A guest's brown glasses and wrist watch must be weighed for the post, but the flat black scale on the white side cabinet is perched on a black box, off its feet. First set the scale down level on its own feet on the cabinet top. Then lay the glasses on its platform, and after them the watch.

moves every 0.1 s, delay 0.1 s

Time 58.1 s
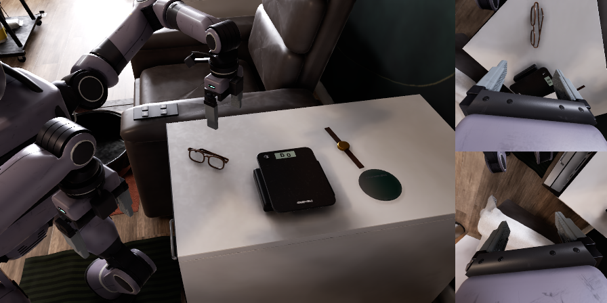C544 R442643342500600500557500582094e399596286 L496650434499600499558501581094e449602489

hold
R500502500 L500502500
R500507500e500507500 L500507500e500507500
R500514500e500514500 L500513500e500515500
R500519500e500519500 L500519500e500519500
R500523500e500522500 L500524500e500520500
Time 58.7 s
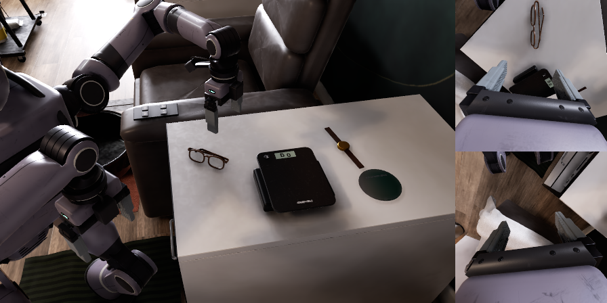C544 R442648342500600500557500582094e399602286 L496656434499600499558501582094e449607489

R500526500e501524499 L500526500e500522500
R500523500e500522500 L500523500e500521500
R500521500e500521500 L500521500e500521500
R500521500e500521500 L500521500e500521500
R500521500e500521500 L500521500e500521500
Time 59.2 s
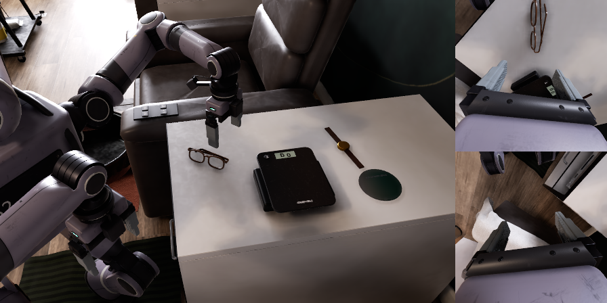C544 R443661342500600500557500582094e399614286 L496669434499600499558501581094e449619489

R500520500e500520500 L500520500e500521500
R500520500e500520500 L500520500e500520500
R500519500e500519500 L500519500e500520500
R500519500e500520500 L500519500e500519500
R500519500e500519500 L500519500e500519500
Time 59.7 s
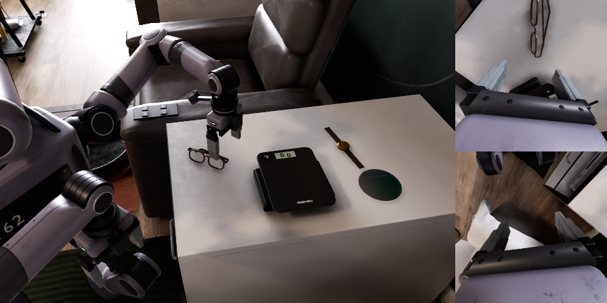C544 R442672342500600500557500582094e399625286 L496680434499600499558501581094e449630489

R500518500e500519500 L500518500e500519500
R500514500e499517501 L500514500e500519500
R500508500e499511501 L500508500e500514499
hold
hold
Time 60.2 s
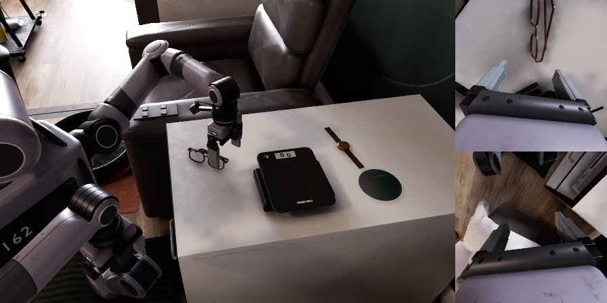C544 R443678342500600500557500582094e399632286 L496686434499600499558501582094e449638489

hold
hold
hold
L502501501497498500460
L504502502494496499460
L507502502491494499460
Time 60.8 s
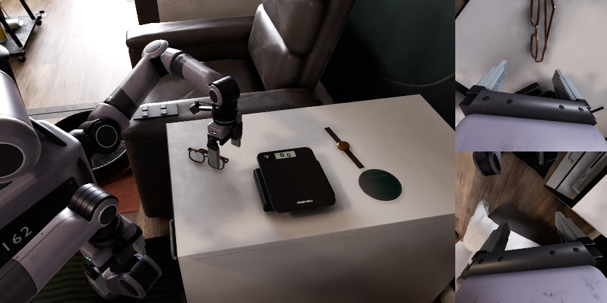C544 R443678342500600500557500582094e399632286 L497686434499600498557502582094e448638489

L510503503487491499500
L513504504484489499479
L513503505484489498500
L513503504484489498500
L514503504483489498500
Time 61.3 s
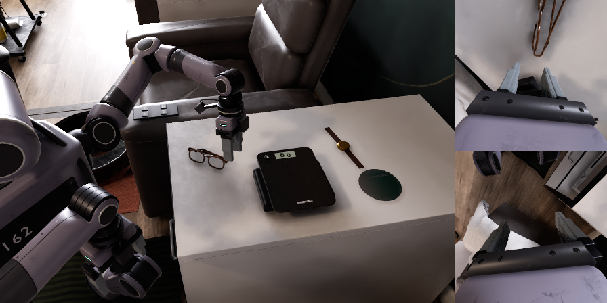C544 R443678342500600500557500582094e399632286 L502687436504596474543522588046e441637492

L514503505483489498500
L513502505484489498500
L514502505484489499500
L514502505483489499500
L514502506483489498500
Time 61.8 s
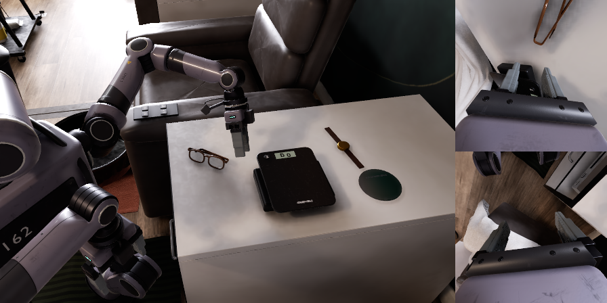C544 R443678342500600500557500582094e399632286 L511689439516582445523551583046e434640496

L514501506484489498500
L514501506484489498500
L514501506483488498500
L514501507483488499500e495520505
L515501507484489499500e493529506
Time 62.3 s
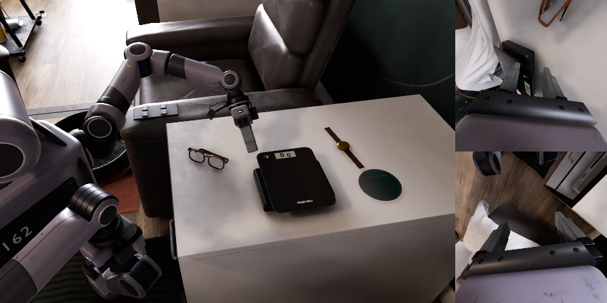C544 R442678342500600500557500582094e399632286 L518690442533560427509575566046e430648498

L515502507484489498500e493530505
L514502507483489498500e494528503
Re500501501 L514501508483489498500e494529501
L514501509484488499500e494533500
L514500508484489499500e494529499
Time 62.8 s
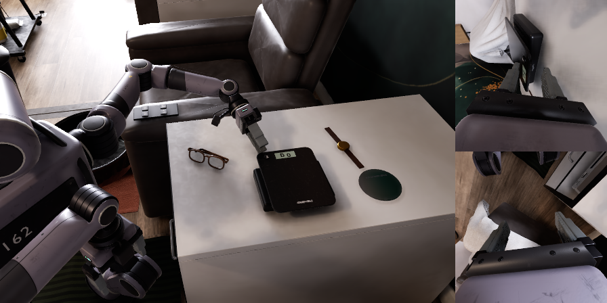C544 R443678342500600500557500582094e399632286 L527690446550535421500592540046e427664500

L513501507485490498500e496528497
L510501506489492499500e497522497
L506500504493495499500e497513498
Le499507499
L501500501
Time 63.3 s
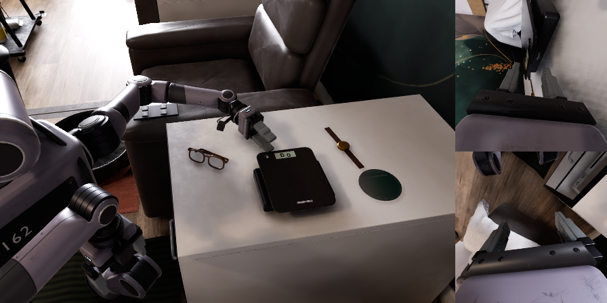C544 R443678342500600500557500582094e399632286 L532690449562518423497598520046e426674498

L500500501500500500500
hold
hold
L502500496
L506501492e506504498
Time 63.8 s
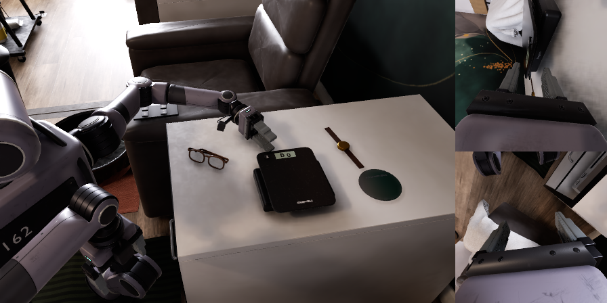C544 R442678342500600500557500582094e399632286 L532690449562517424497598520046e426674498

L510501487e511507496
L513502484e513508495
L513503484e514508495
R500500500 L513504485e513507495
L510503488e510504496
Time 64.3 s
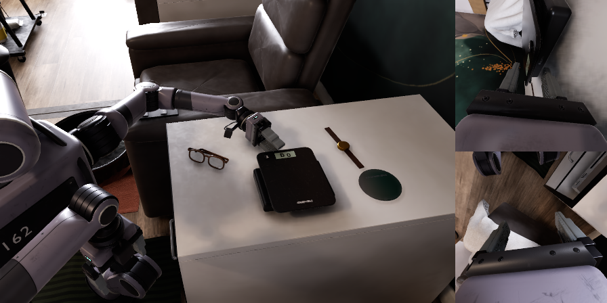C544 R442678342500600500557500582094e399632286 L539692441562517423497598520046e433678496

L506502493e507504497
L503501497
L501500499
hold
L500500500500500500460
L500500500500500500460
L500500500500500500460e499504499
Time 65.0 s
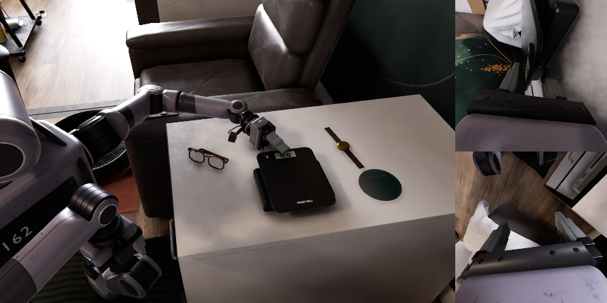C544 R442678342500600500557500582094e399632286 L540692439562517424497598520046e435679495

hold
L500500500500500500474
hold
hold
L500501500501500500500
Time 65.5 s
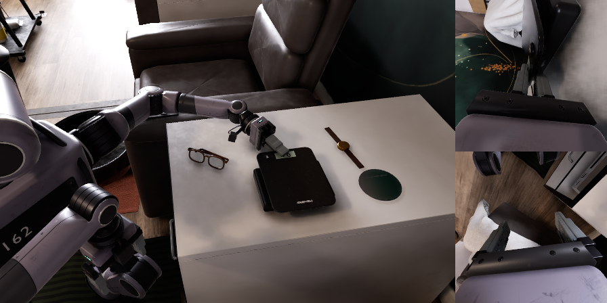C544 R442678342500600500557500582094e399632286 L540692439562517423497598519017e435681495

hold
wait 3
L500498500499500499500
L500494500496500499500e499510497
L499487500493500498500e498515495
L499481501491500498500e498517494
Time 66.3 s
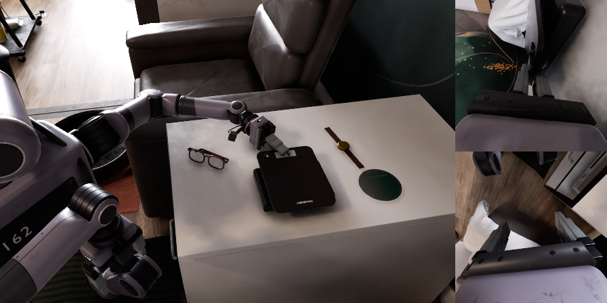C544 R443678342500600500557500582094e399632286 L540690439562511423497599512015e435684493

L499474502491500498500e499514494
L498471506491500498500
L496476514493500498500
L493484524495500499500
L490492532
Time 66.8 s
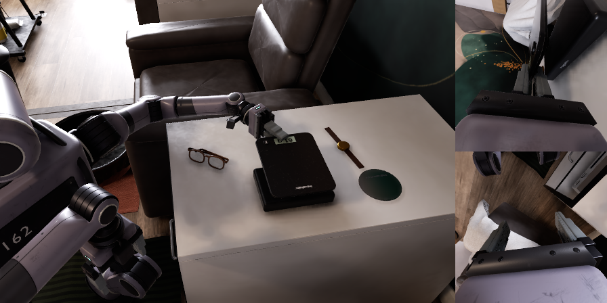C544 R443678342499600500557500582094e399632286 L539678445562502422499600502015e433687493

L489496537499499499500
L489498539500499499500
L488497539
L488497539500500500500
L489498540e500504498
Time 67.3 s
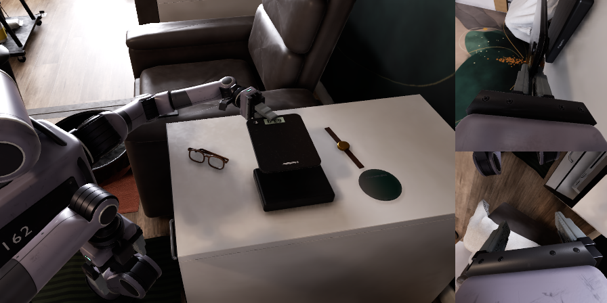C544 R443678342499600500557500582094e399632286 L533677464562503422499600503015e429687494

L489499539e503505498
L489499539499499499500e503500500
L489497537500500499500
L490497534500500500500
L493498526
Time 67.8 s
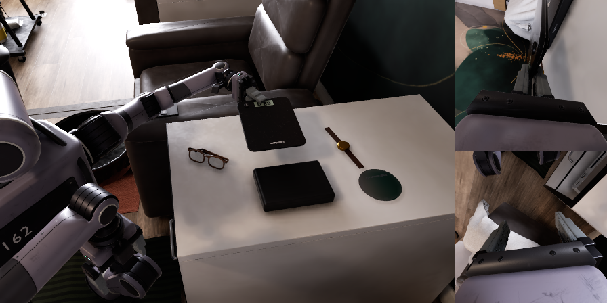C544 R443678342500600500557500582094e399632286 L526677487562506422499600507015e430685494

L496498517
L498498508
hold
hold
hold
L500498500498500499500
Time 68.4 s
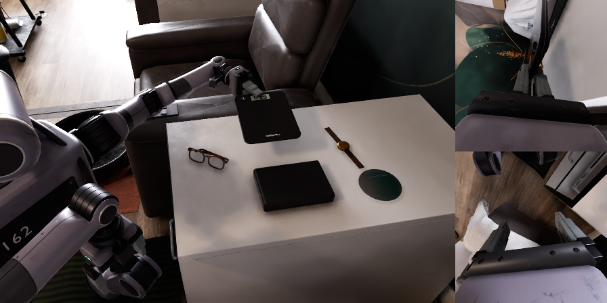C544 R443678342500600500557500582094e399632286 L525677492562506422499600507015e431683495

L500499500
L500504499500500500500
L500510499503500500500
L500518500506500501500
L500524500507500501500
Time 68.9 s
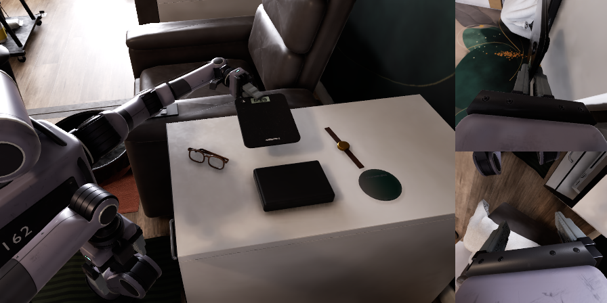C544 R443678342500600500557500582094e399632286 L525680491562510422498599512015e431683495

L500523499506500501500
L500518499503500501500
L500511499501500500500
L500507500501500500537
L500502500502500500500
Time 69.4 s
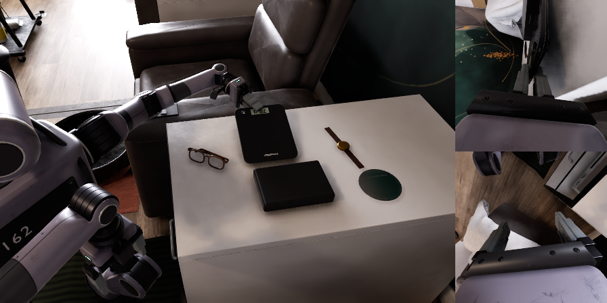C544 R443678342500600500557500582094e399632286 L526691491562519424496598522015e430685494

L500501499504500500500
L500500498507500501500
L500501498510500502500
L500502499512500502500
L500502500513500502500
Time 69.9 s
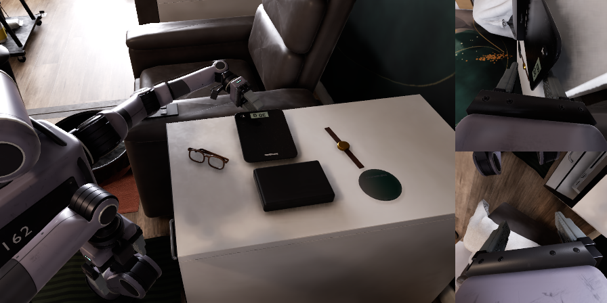C544 R443678342500600500557500582094e399632286 L526692491561531427494594535053e429683495

L500502501514500503500
L499502502513500503500
L499503503512500502500
L499504503511500502500
L499503504509500501500
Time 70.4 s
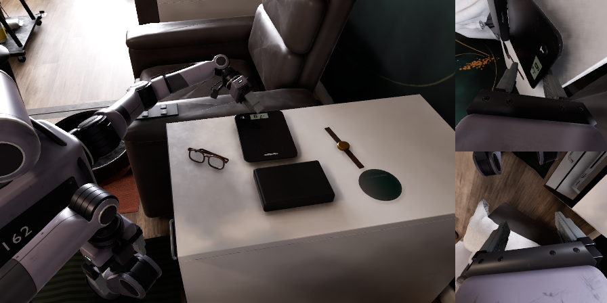C544 R443678342500600500557500582094e399632286 L525694492559552438490581558053e427677498

L499503506506500501500
L498503508
L498501509
L498501510
L498501510
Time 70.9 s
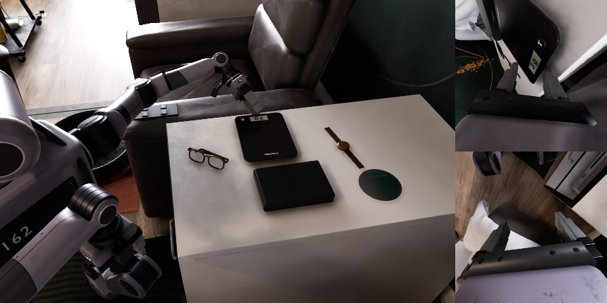C544 R442678342500600500557500582094e399632286 L525695496559555441490578562052e427675498

L498501508
L499501505
L500501502
hold
L500501501
hold
L500500501
L500495501
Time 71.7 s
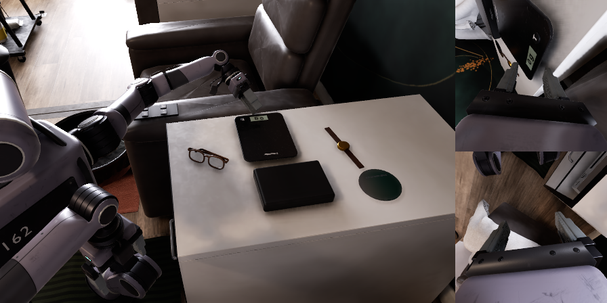C544 R442678342500600500557500582094e399632286 L524695498559555441489578562052e428675498

L500489502
L499479501
L497474500501501501510
L494478493503505503500
L491486486505508505500
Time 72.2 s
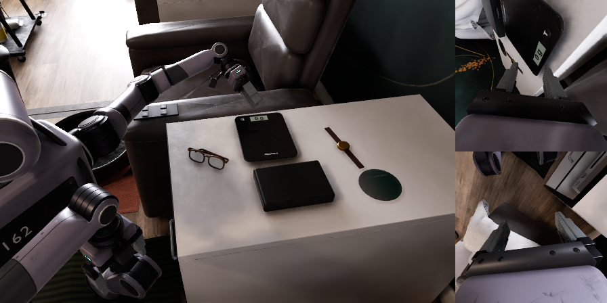C544 R442678342500600500557500582094e399632286 L523686498557557441489577563052e429671498

L487494481507511506500
L484499477508513507500
L483502476509513508500
L483503476509513508500
L484502476509514508500
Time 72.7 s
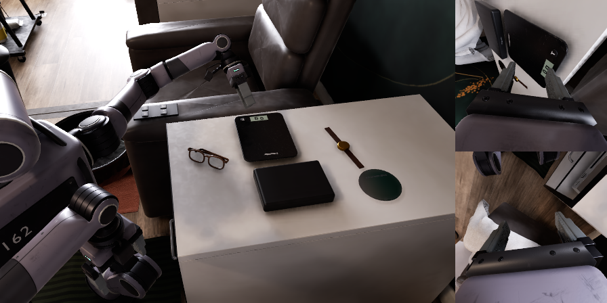C544 R442678342500600500557500582094e399632286 L515684487536572440495565575062e430666499

L484502476509514509500
L483502476508513509500
L483501477508513508500
L484501478509514508500
L484501478509513508500
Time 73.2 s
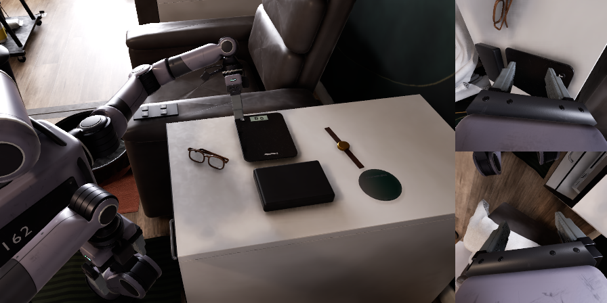C544 R442678342500600500557500582094e399632286 L507685475512584446505553584062e432663499

L484501478509513508500
L484500477508514509500e511488498
Re499499499 L484500477508513509500e511485497
L484501478509513508500e510488496
L484501478509514508500e515490494
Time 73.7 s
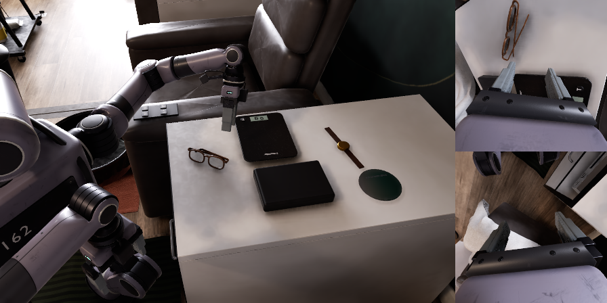C544 R442678342500600500557500582094e399631286 L498685463486591462520541589062e438657497

L484500478508513508500e517491493
L485500480508512508500e515492493
L486500482508512507500e514492493
L490500486506509506500e513492493
L494499491503506504500e508491495
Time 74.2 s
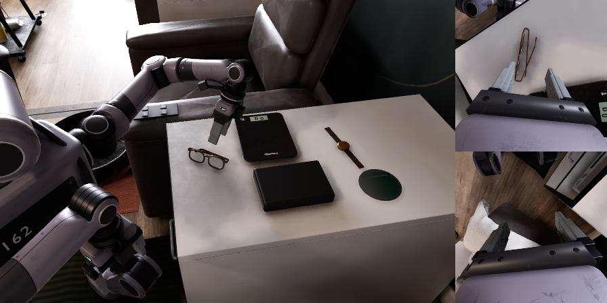C544 R442678342500600500557500582094e399632286 L488686451465592485539529588062e447652493

L497499495
L499500498
L500500500500500500500
hold
hold
L498505499
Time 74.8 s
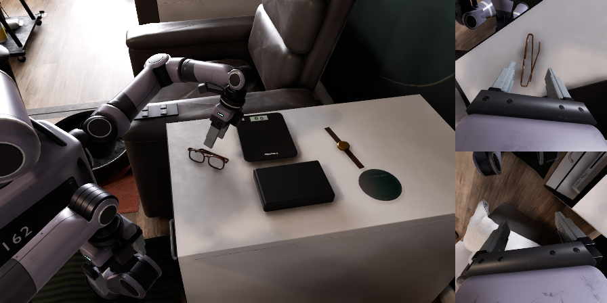C544 R442678342500600500557500582094e399632286 L487686449462592488541528587062e447650492

L496512498
L493519497500499500500
L491524496
L491523496
L493519497
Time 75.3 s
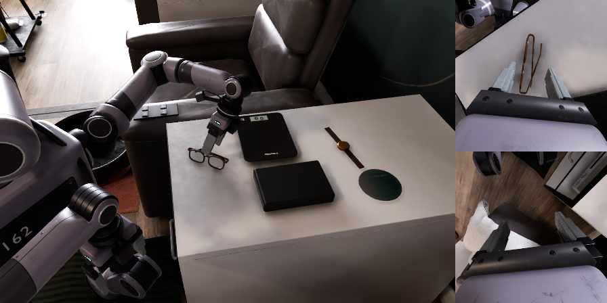C544 R442678342500600500557500582094e399632286 L484693448462592488540528587062e444649494

L495512498
L497507499
hold
hold
L500500500500500500474
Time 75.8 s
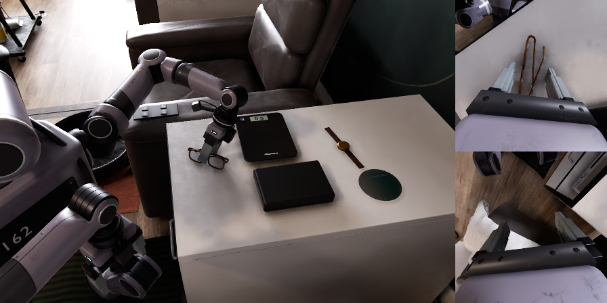C544 R442678342500600500557500582094e399632286 L482699447462592487540529587062e443648494

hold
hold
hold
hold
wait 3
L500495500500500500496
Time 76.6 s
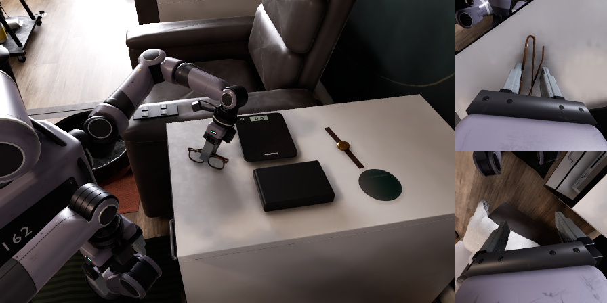C544 R442678342500600500557500582094e399632286 L482699447462592487540529587040e443648494

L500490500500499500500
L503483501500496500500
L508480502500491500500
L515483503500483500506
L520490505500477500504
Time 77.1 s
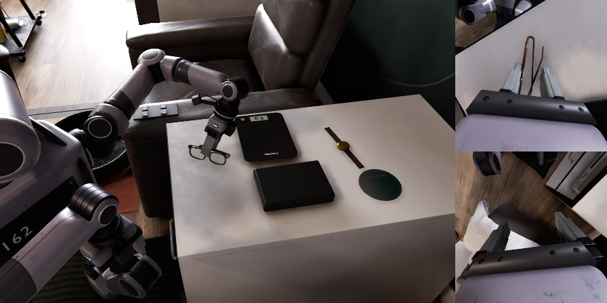C544 R442678342500600500557500582094e399632286 L484692447464592484531528591041e443648494

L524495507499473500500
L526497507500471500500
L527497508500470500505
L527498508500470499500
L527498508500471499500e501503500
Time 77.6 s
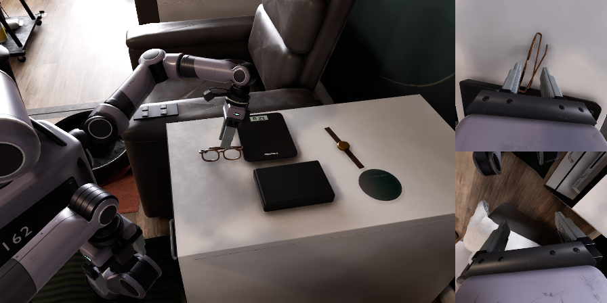C544 R442678342500600500557500582094e399632286 L498689451476591467480529594041e443647494

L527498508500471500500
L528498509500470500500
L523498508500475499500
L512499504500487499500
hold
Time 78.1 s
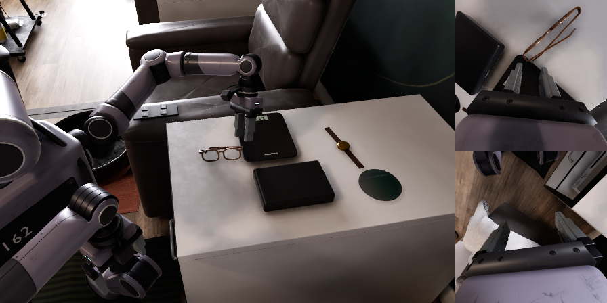C544 R442678342500600500557500582094e399632286 L512688455495592460438529573036e444648494

hold
L500500500500500500526
L498499500500502500500
L495498499500506499500
L491497498501511498500
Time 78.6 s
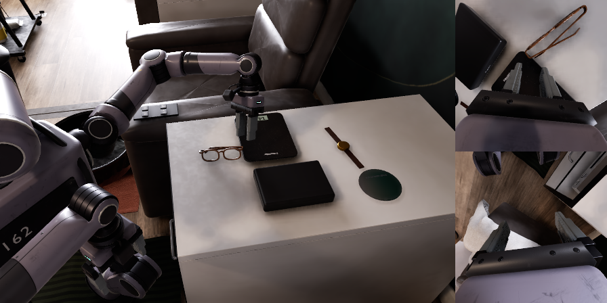C544 R443678342500600500557500582094e399632286 L511688455495592460439529573054e444648494

L488496498501514498500
L486496499501516498500
L486495498501517498500
L486495498500517498500
L485495498500517498500
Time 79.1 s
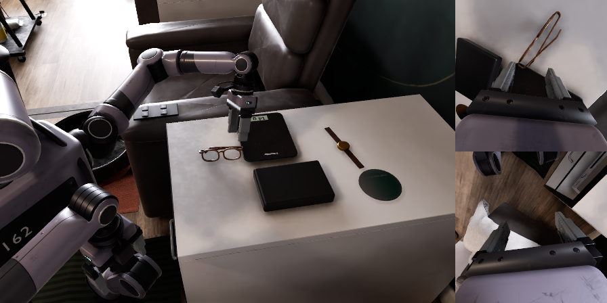C544 R443678342500600500557500582094e399632286 L504685454488593464466530589062e442647494

L485496499501517497500
L486496498501517497500
L486495498501516498500
L487496498501515498500
L490497499501512499500
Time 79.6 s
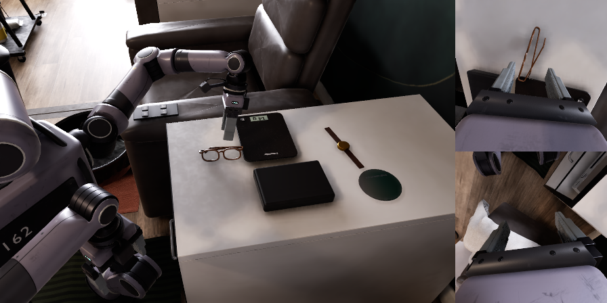C544 R442678342500600500557500582094e399632286 L496683453482594470497529595062e439646495

L494498500500507499500
L497499500500503500500
L499500500500501500500
hold
hold
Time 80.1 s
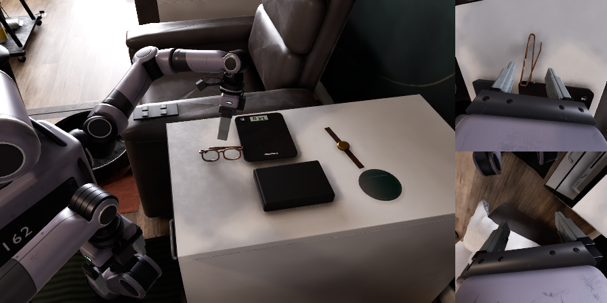C544 R442678342500600500557500582094e399632286 L494683453481594472504529596062e439646495

hold
L500505499
L498512497500501500500
L497520494501502499500
L496525493
L496525493500501499500
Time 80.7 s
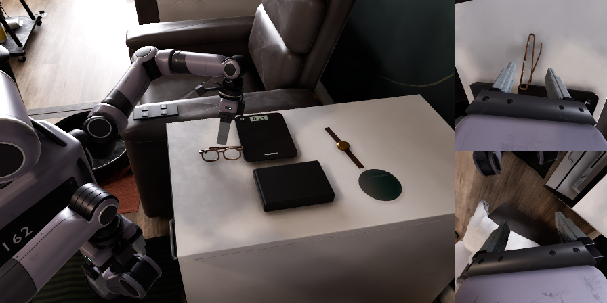C544 R442678342500600500557500582094e399632286 L493687452481594473505529596062e438646496

L497521495500501499500
L498513496
L499507498
L499504499
hold
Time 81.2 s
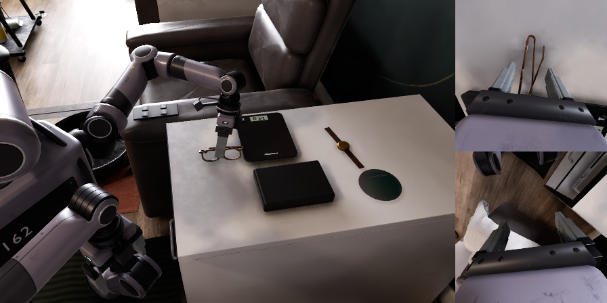C544 R442678342500600500557500582094e399632286 L492697449482595473506528596062e437646496

hold
L500499500500500500472
hold
L500500500
hold
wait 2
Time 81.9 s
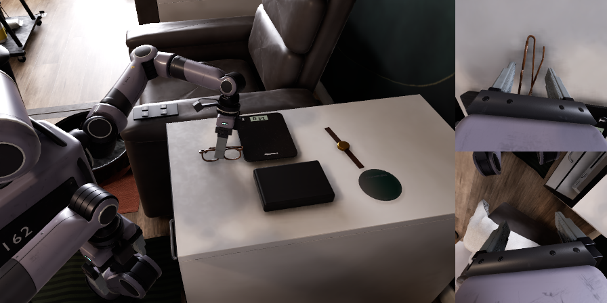C544 R442678342500600500557500582094e399632286 L492697449482595473506528596062e437646496

hold
hold
hold
L500500500500500500494
hold
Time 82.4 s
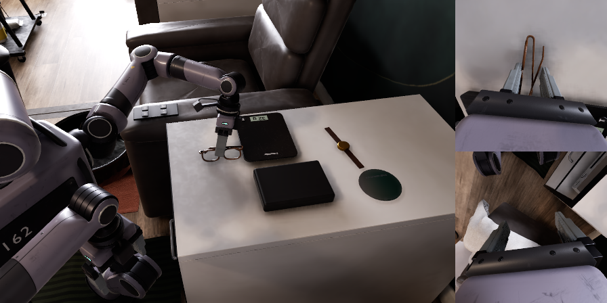C544 R442678342500600500557500582094e399632286 L492697449482595473506528596039e437646496

hold
L500495500
L501490500
L504484501500496500500
L508480502499491501500
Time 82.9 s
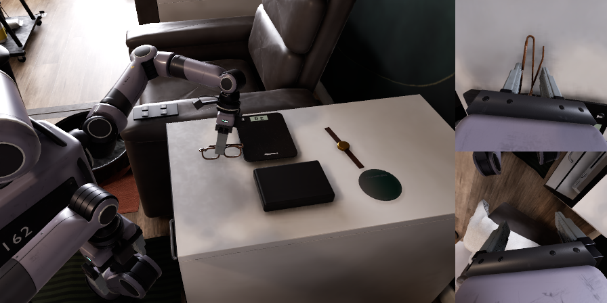C544 R442678342500600500557500582094e399632286 L492694449482595473506528596039e437646496

L515483505499483501500
L522490507498476501500
L526495508498472501500e505504499
L528497508498470502500
L529498509498470502500
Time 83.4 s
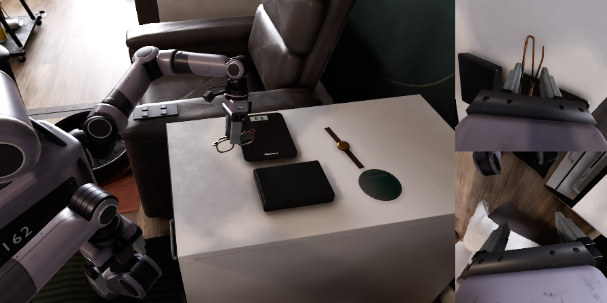C544 R442678342500600500557500582094e399632286 L503688453492593465467530589039e439646495

L529499510498470501500
L529499510498469501500
L529498510498469501500
L529498510498469501500
L528498511498469501500
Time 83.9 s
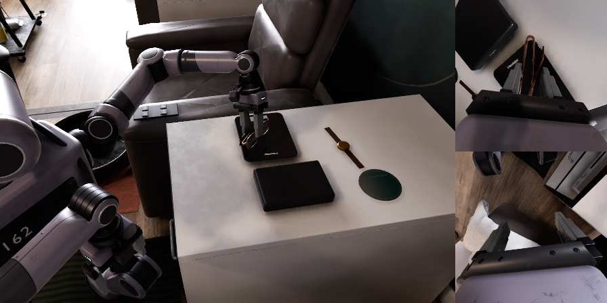C544 R442678342500600500557500582094e399632286 L519687458511592462422531555039e443647494

L528498511498469501500
L528498511499470501500
L527499511499471501500
L525499511498473501500
L519499508498479501500
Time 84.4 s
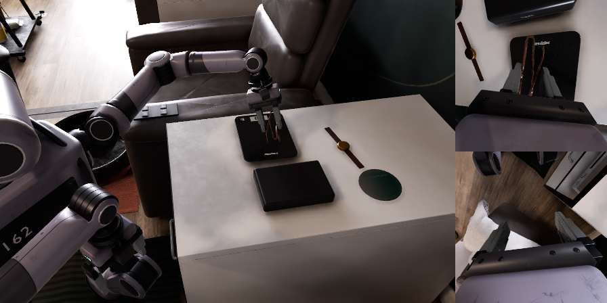C544 R442678342500600500557500582094e399632286 L534686464527592471405530503039e448648492

L512499505499486501500
L506499502
L501500501500498500500
L500500500
hold
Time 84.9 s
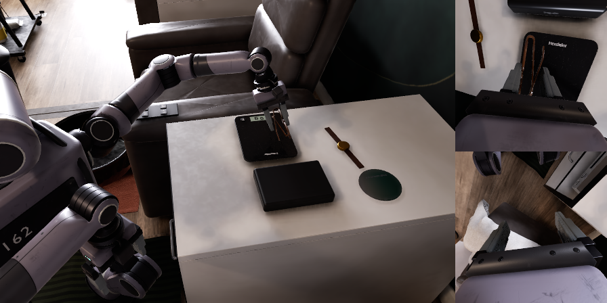C544 R442678342500600500557500582094e399632286 L539686466531592475405528485039e451650490

hold
hold
L500504500
L500508499
L500512499
L500514499
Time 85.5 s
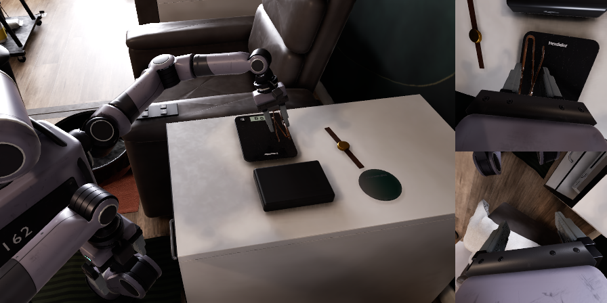C544 R442678342500600500557500582094e399632286 L539688465531592475405528486039e451650490

L500513499
L500511500
L500507500
L500504500
hold
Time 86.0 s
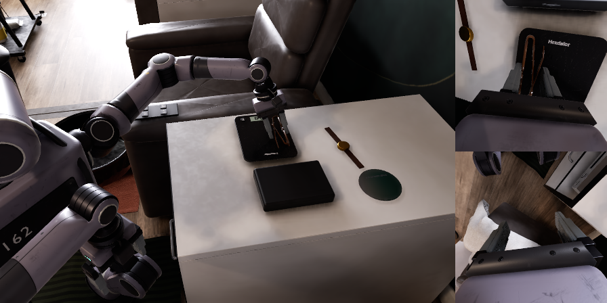C544 R442678342500600500557500582094e399632286 L539694465531592475405528486039e450649491

L500500500500500500519
L500500500
hold
hold
hold
hold
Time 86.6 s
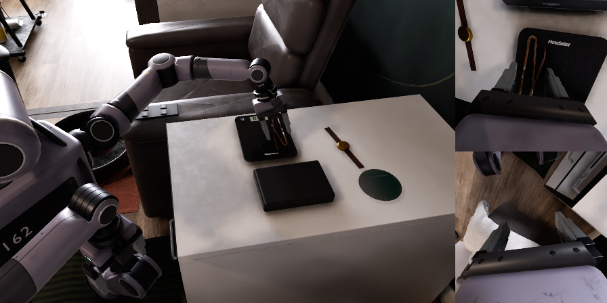C544 R442678342500600500557500582094e399632286 L539695465531592475405528486058e450649491

hold
hold
L498494502
L495487504
L494478505499498499500
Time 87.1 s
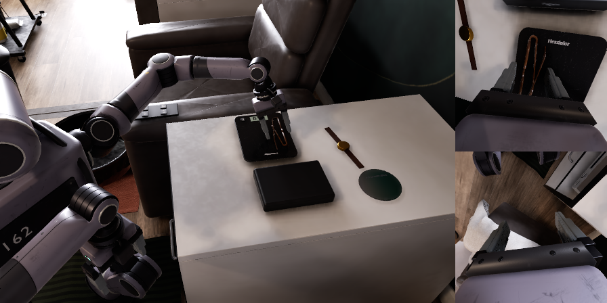C544 R443678342500600500557500582094e399632286 L538693466531592475405528486058e450649491

L494474505497496498512
L500476504494491497500
L506482501491485496500
L512488499488481495500
L515491498486478494500
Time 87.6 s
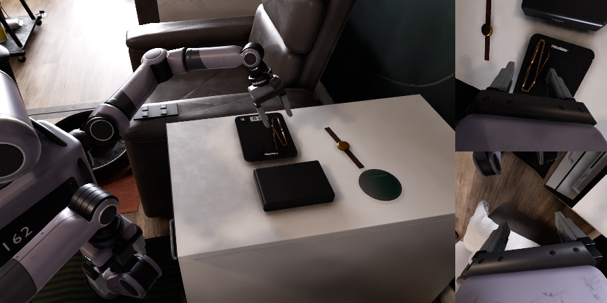C544 R443678342500600500557500582094e399632286 L538681467541587471411531466070e446646493

L516492498486477493500
L515491499486478493500
L516491499486478493500
L516492499486477493500
L516492499486478493500e497499501
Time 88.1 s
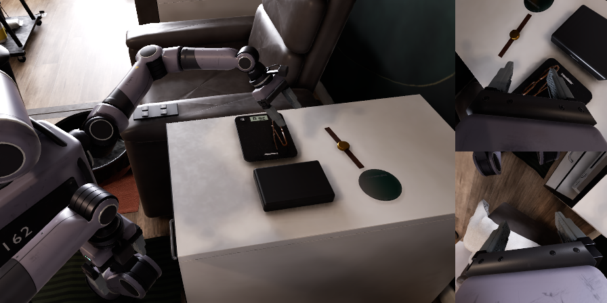C544 R443678342500600500557500582094e399632286 L547677467563573472438525425070e442644494

L516493499487480494500
L513497499491486496500
L509501499495493497500
L507503500497496498500e503496498
L505504502498496500500e503481494
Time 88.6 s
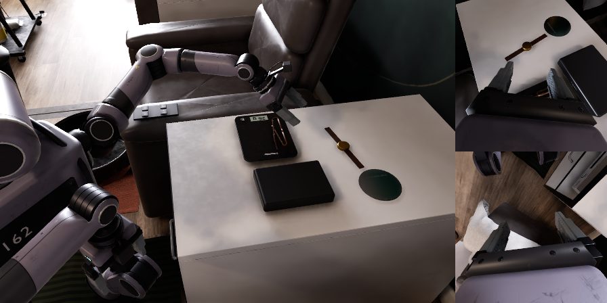C544 R442678342500600500557500582094e399632286 L554675466575563479462514409070e442644494

L505503501498497500500e502465488
L508501497498497498500e506459482
L510500496498497498500e509472484
L508502497498497499500e508486490
L508504499498496499500e508492492
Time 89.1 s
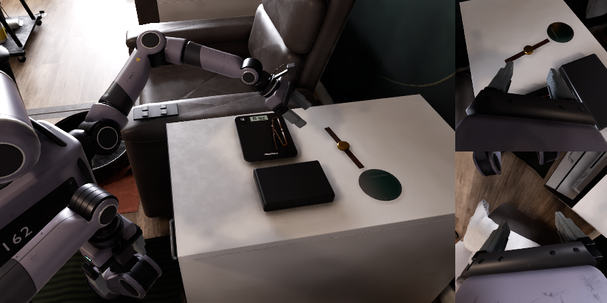C544 R442678342500600500557500582094e399632286 L558676466578560482469511405070e446628486

L517509497497495498500e517492486
L528516495496493498500e529495478
L533521495495492498500e535501475
L535522495495492498500e536508475
L535521495495492497500e535513476
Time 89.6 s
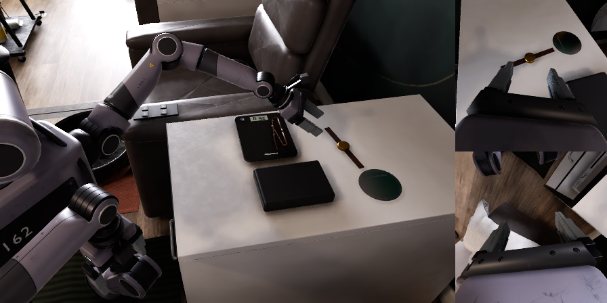C544 R442678342500600500557500582094e399632286 L571684464581557487481505402070e456627478

L528519496495494498500e527515481
L518513498497496499500e516512488
L509506500499497499500
hold
L500499500
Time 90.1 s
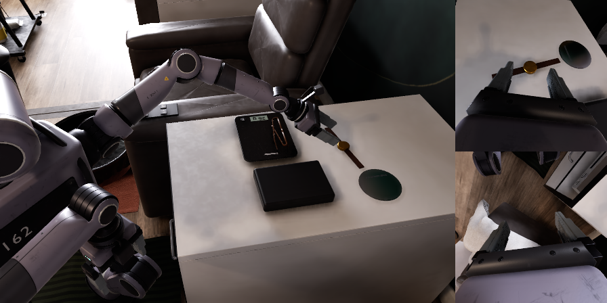C544 R443678342500600500557500582094e399632286 L582691463584554492490500400070e469633469

hold
L500500500
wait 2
L503503499
L506506499
L511511498
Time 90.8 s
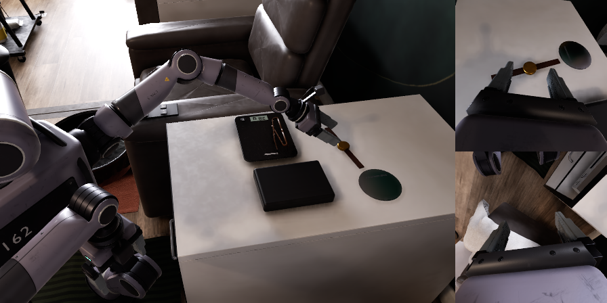C544 R442678342500600500557500582094e399632286 L582691462584554492490500400070e469633468

L514514498
L515514498
L514512498
L512510498
L510508499
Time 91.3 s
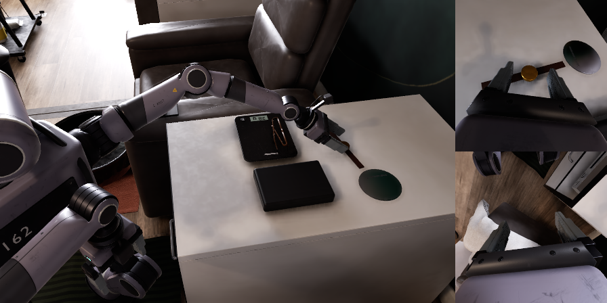C544 R442678342500600500557500582094e399632286 L590698461584554492490500400070e476645464

L506505499
L504502499
hold
L501500500
L500500500499500500500
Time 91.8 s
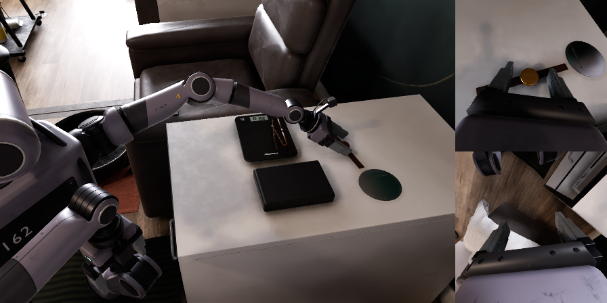C544 R442678342500600500557500582094e399632286 L592700461584554492490501400070e478648463

L500501500499500500461
hold
hold
hold
hold
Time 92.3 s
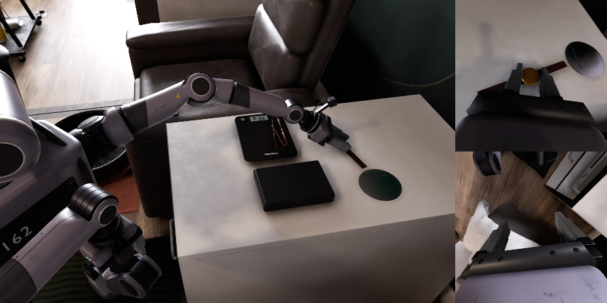C544 R442678342500600500557500582094e399632286 L592700461584554492490500400036e478648463

hold
L500500500501500500493
L500500500501500500504
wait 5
L500496500
L499490500
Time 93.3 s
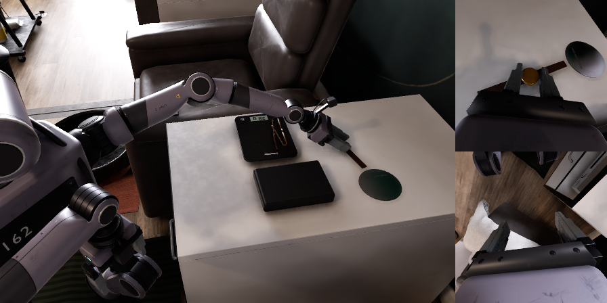C544 R442678342500600500557500582094e399632286 L592700461584554492490500400036e478648463

L495478500
L490469501500501500500
L483468503500503500500
L478472504500504500500
L474477503500506500500e474479521
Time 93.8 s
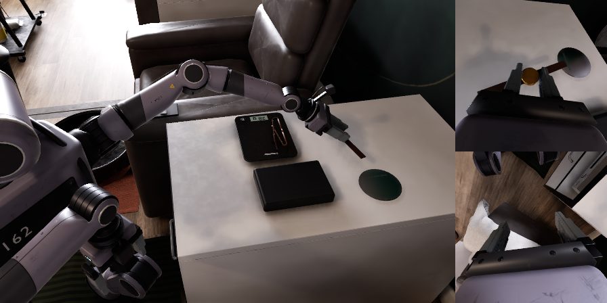C544 R442678342499600500557500582094e399632286 L587687462584554489487500401036e470636470

L470482502500507500500e472483522
L468486503500508500500e470491525
L468490503500509500500e470498526
L467494502500510500500e470502525
L466496501500511501500
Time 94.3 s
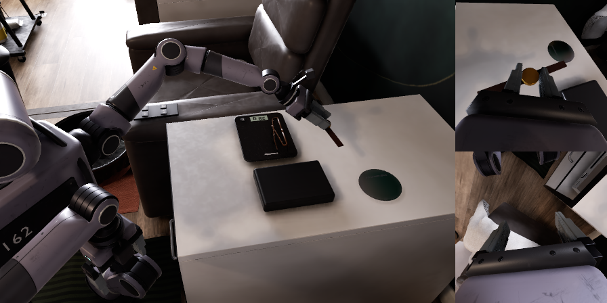C544 R442678342499600500557500582094e399632286 L572679463582554479475500403036e457631480

L465498502500512501500
L462499502501512500500
L458500502500513500500
L454500503500514500500
L451502503500515500500e461517517
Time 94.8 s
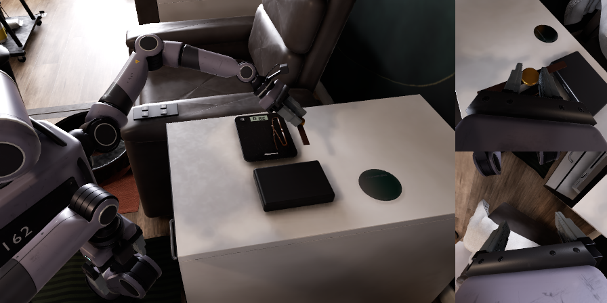C544 R442678342499600500557500582094e399632286 L549677464574554460452500412036e435636494

L450505503500514501500e461525516
L454509504500512501500e464529513
L460515503501511500500e470523508
L469517502501508500500e478514504
L481515502500505500500e487508502
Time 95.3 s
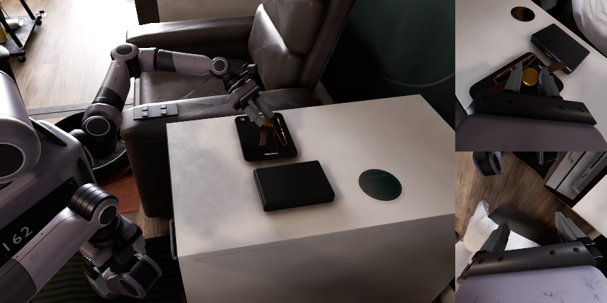C544 R442678342500600500557500582094e399632286 L527681465564554445435500424036e419647500

L490511501e495505501
Le497504501
hold
hold
hold
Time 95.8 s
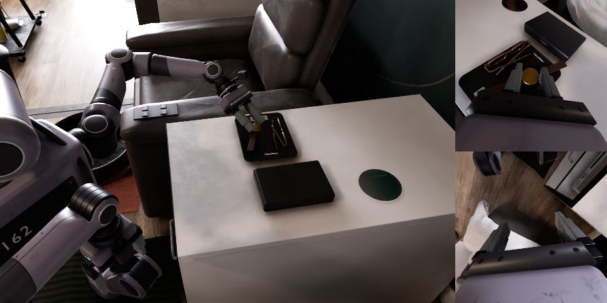C544 R442678342500600500557500582094e399631286 L521686466562554442432500427036e415650500

hold
L500504500
L500509499
L501513498
L500517498500499500500
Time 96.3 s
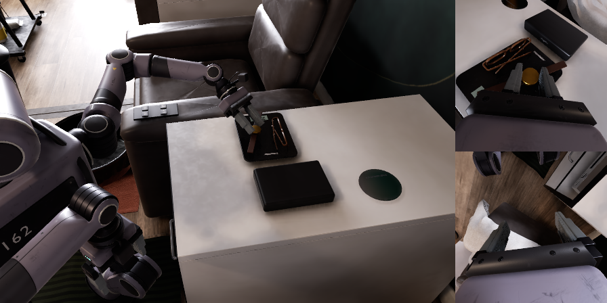C544 R442678342500600500557500582094e399631286 L521690466562554443432500427036e416651501

L500516499
L500513500e501507500
L500509500e501509501
L500505500e499509501
hold
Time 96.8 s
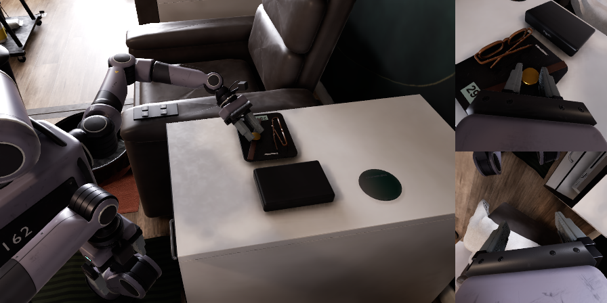C544 R442678342500600500557500582094e399632286 L521695465562554443432500426036e416654501

L500504500501500501516
hold
hold
hold
hold
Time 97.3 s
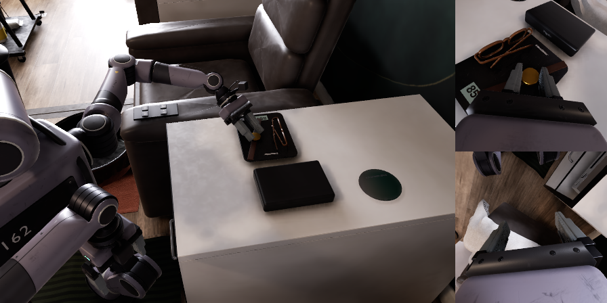C544 R442678342500600500557500582094e399631286 L521696465562554443432500426044e416655501

hold
hold
hold
L499498501
L497494503
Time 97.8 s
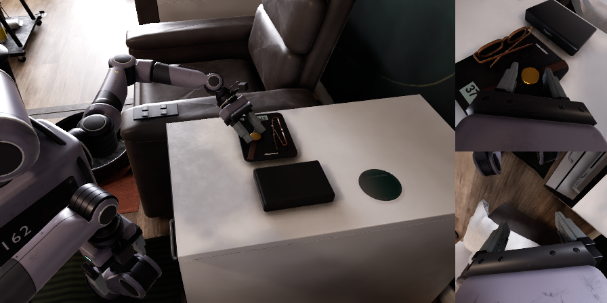C544 R442678342500600500557500582094e399631286 L521696465562554443432500426052e416654501

L493487506
L490480508
L488474511
L486469512
L485465514e485500499
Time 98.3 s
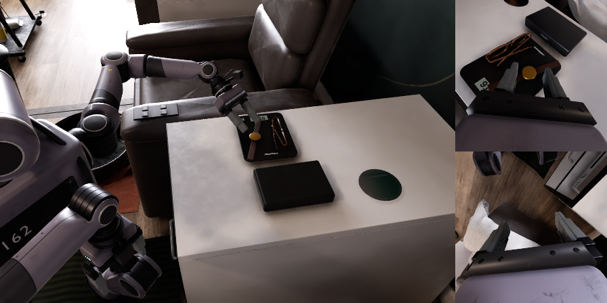C544 R443678342500600500557500582094e399631286 L517686469562554443433500426052e411652501

L485463514e488504499
L486463513e491502499
L487466511e496504500
L491474508e498503500
L495483505e499503500
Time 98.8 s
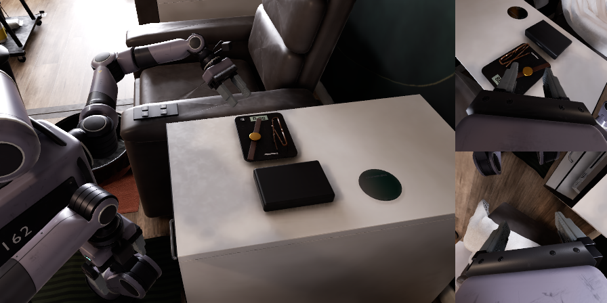C544 R442678342500600500557500582094e399631286 L509666476562554443432500426052e405652500

L498492502e500503500
Le500501500
L500500500
hold
hold
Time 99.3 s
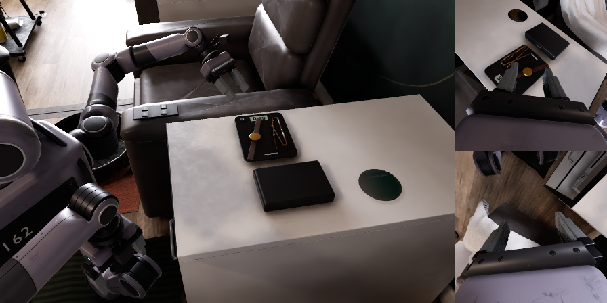C544 R442678342500600500557500582094e399632286 L508663477562554443432500426052e405653500

hold
hold
hold
hold
hold
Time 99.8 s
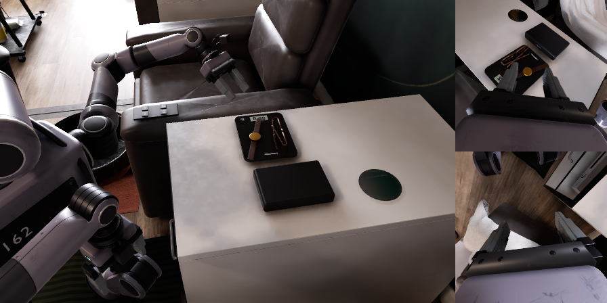C544 R442678342500600500557500582094e399632286 L508663477562554443432500426052e405653500

hold
hold
hold
hold
hold
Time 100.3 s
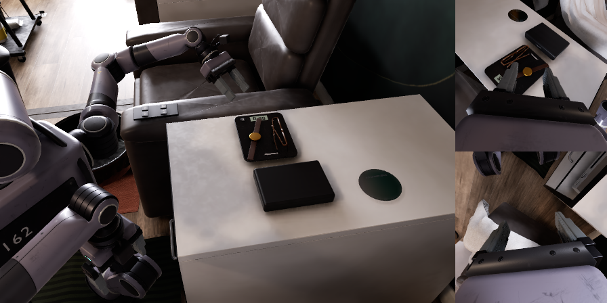C544 R442678342500600500557500582094e399632286 L508663477562554443432500426052e405653500

done
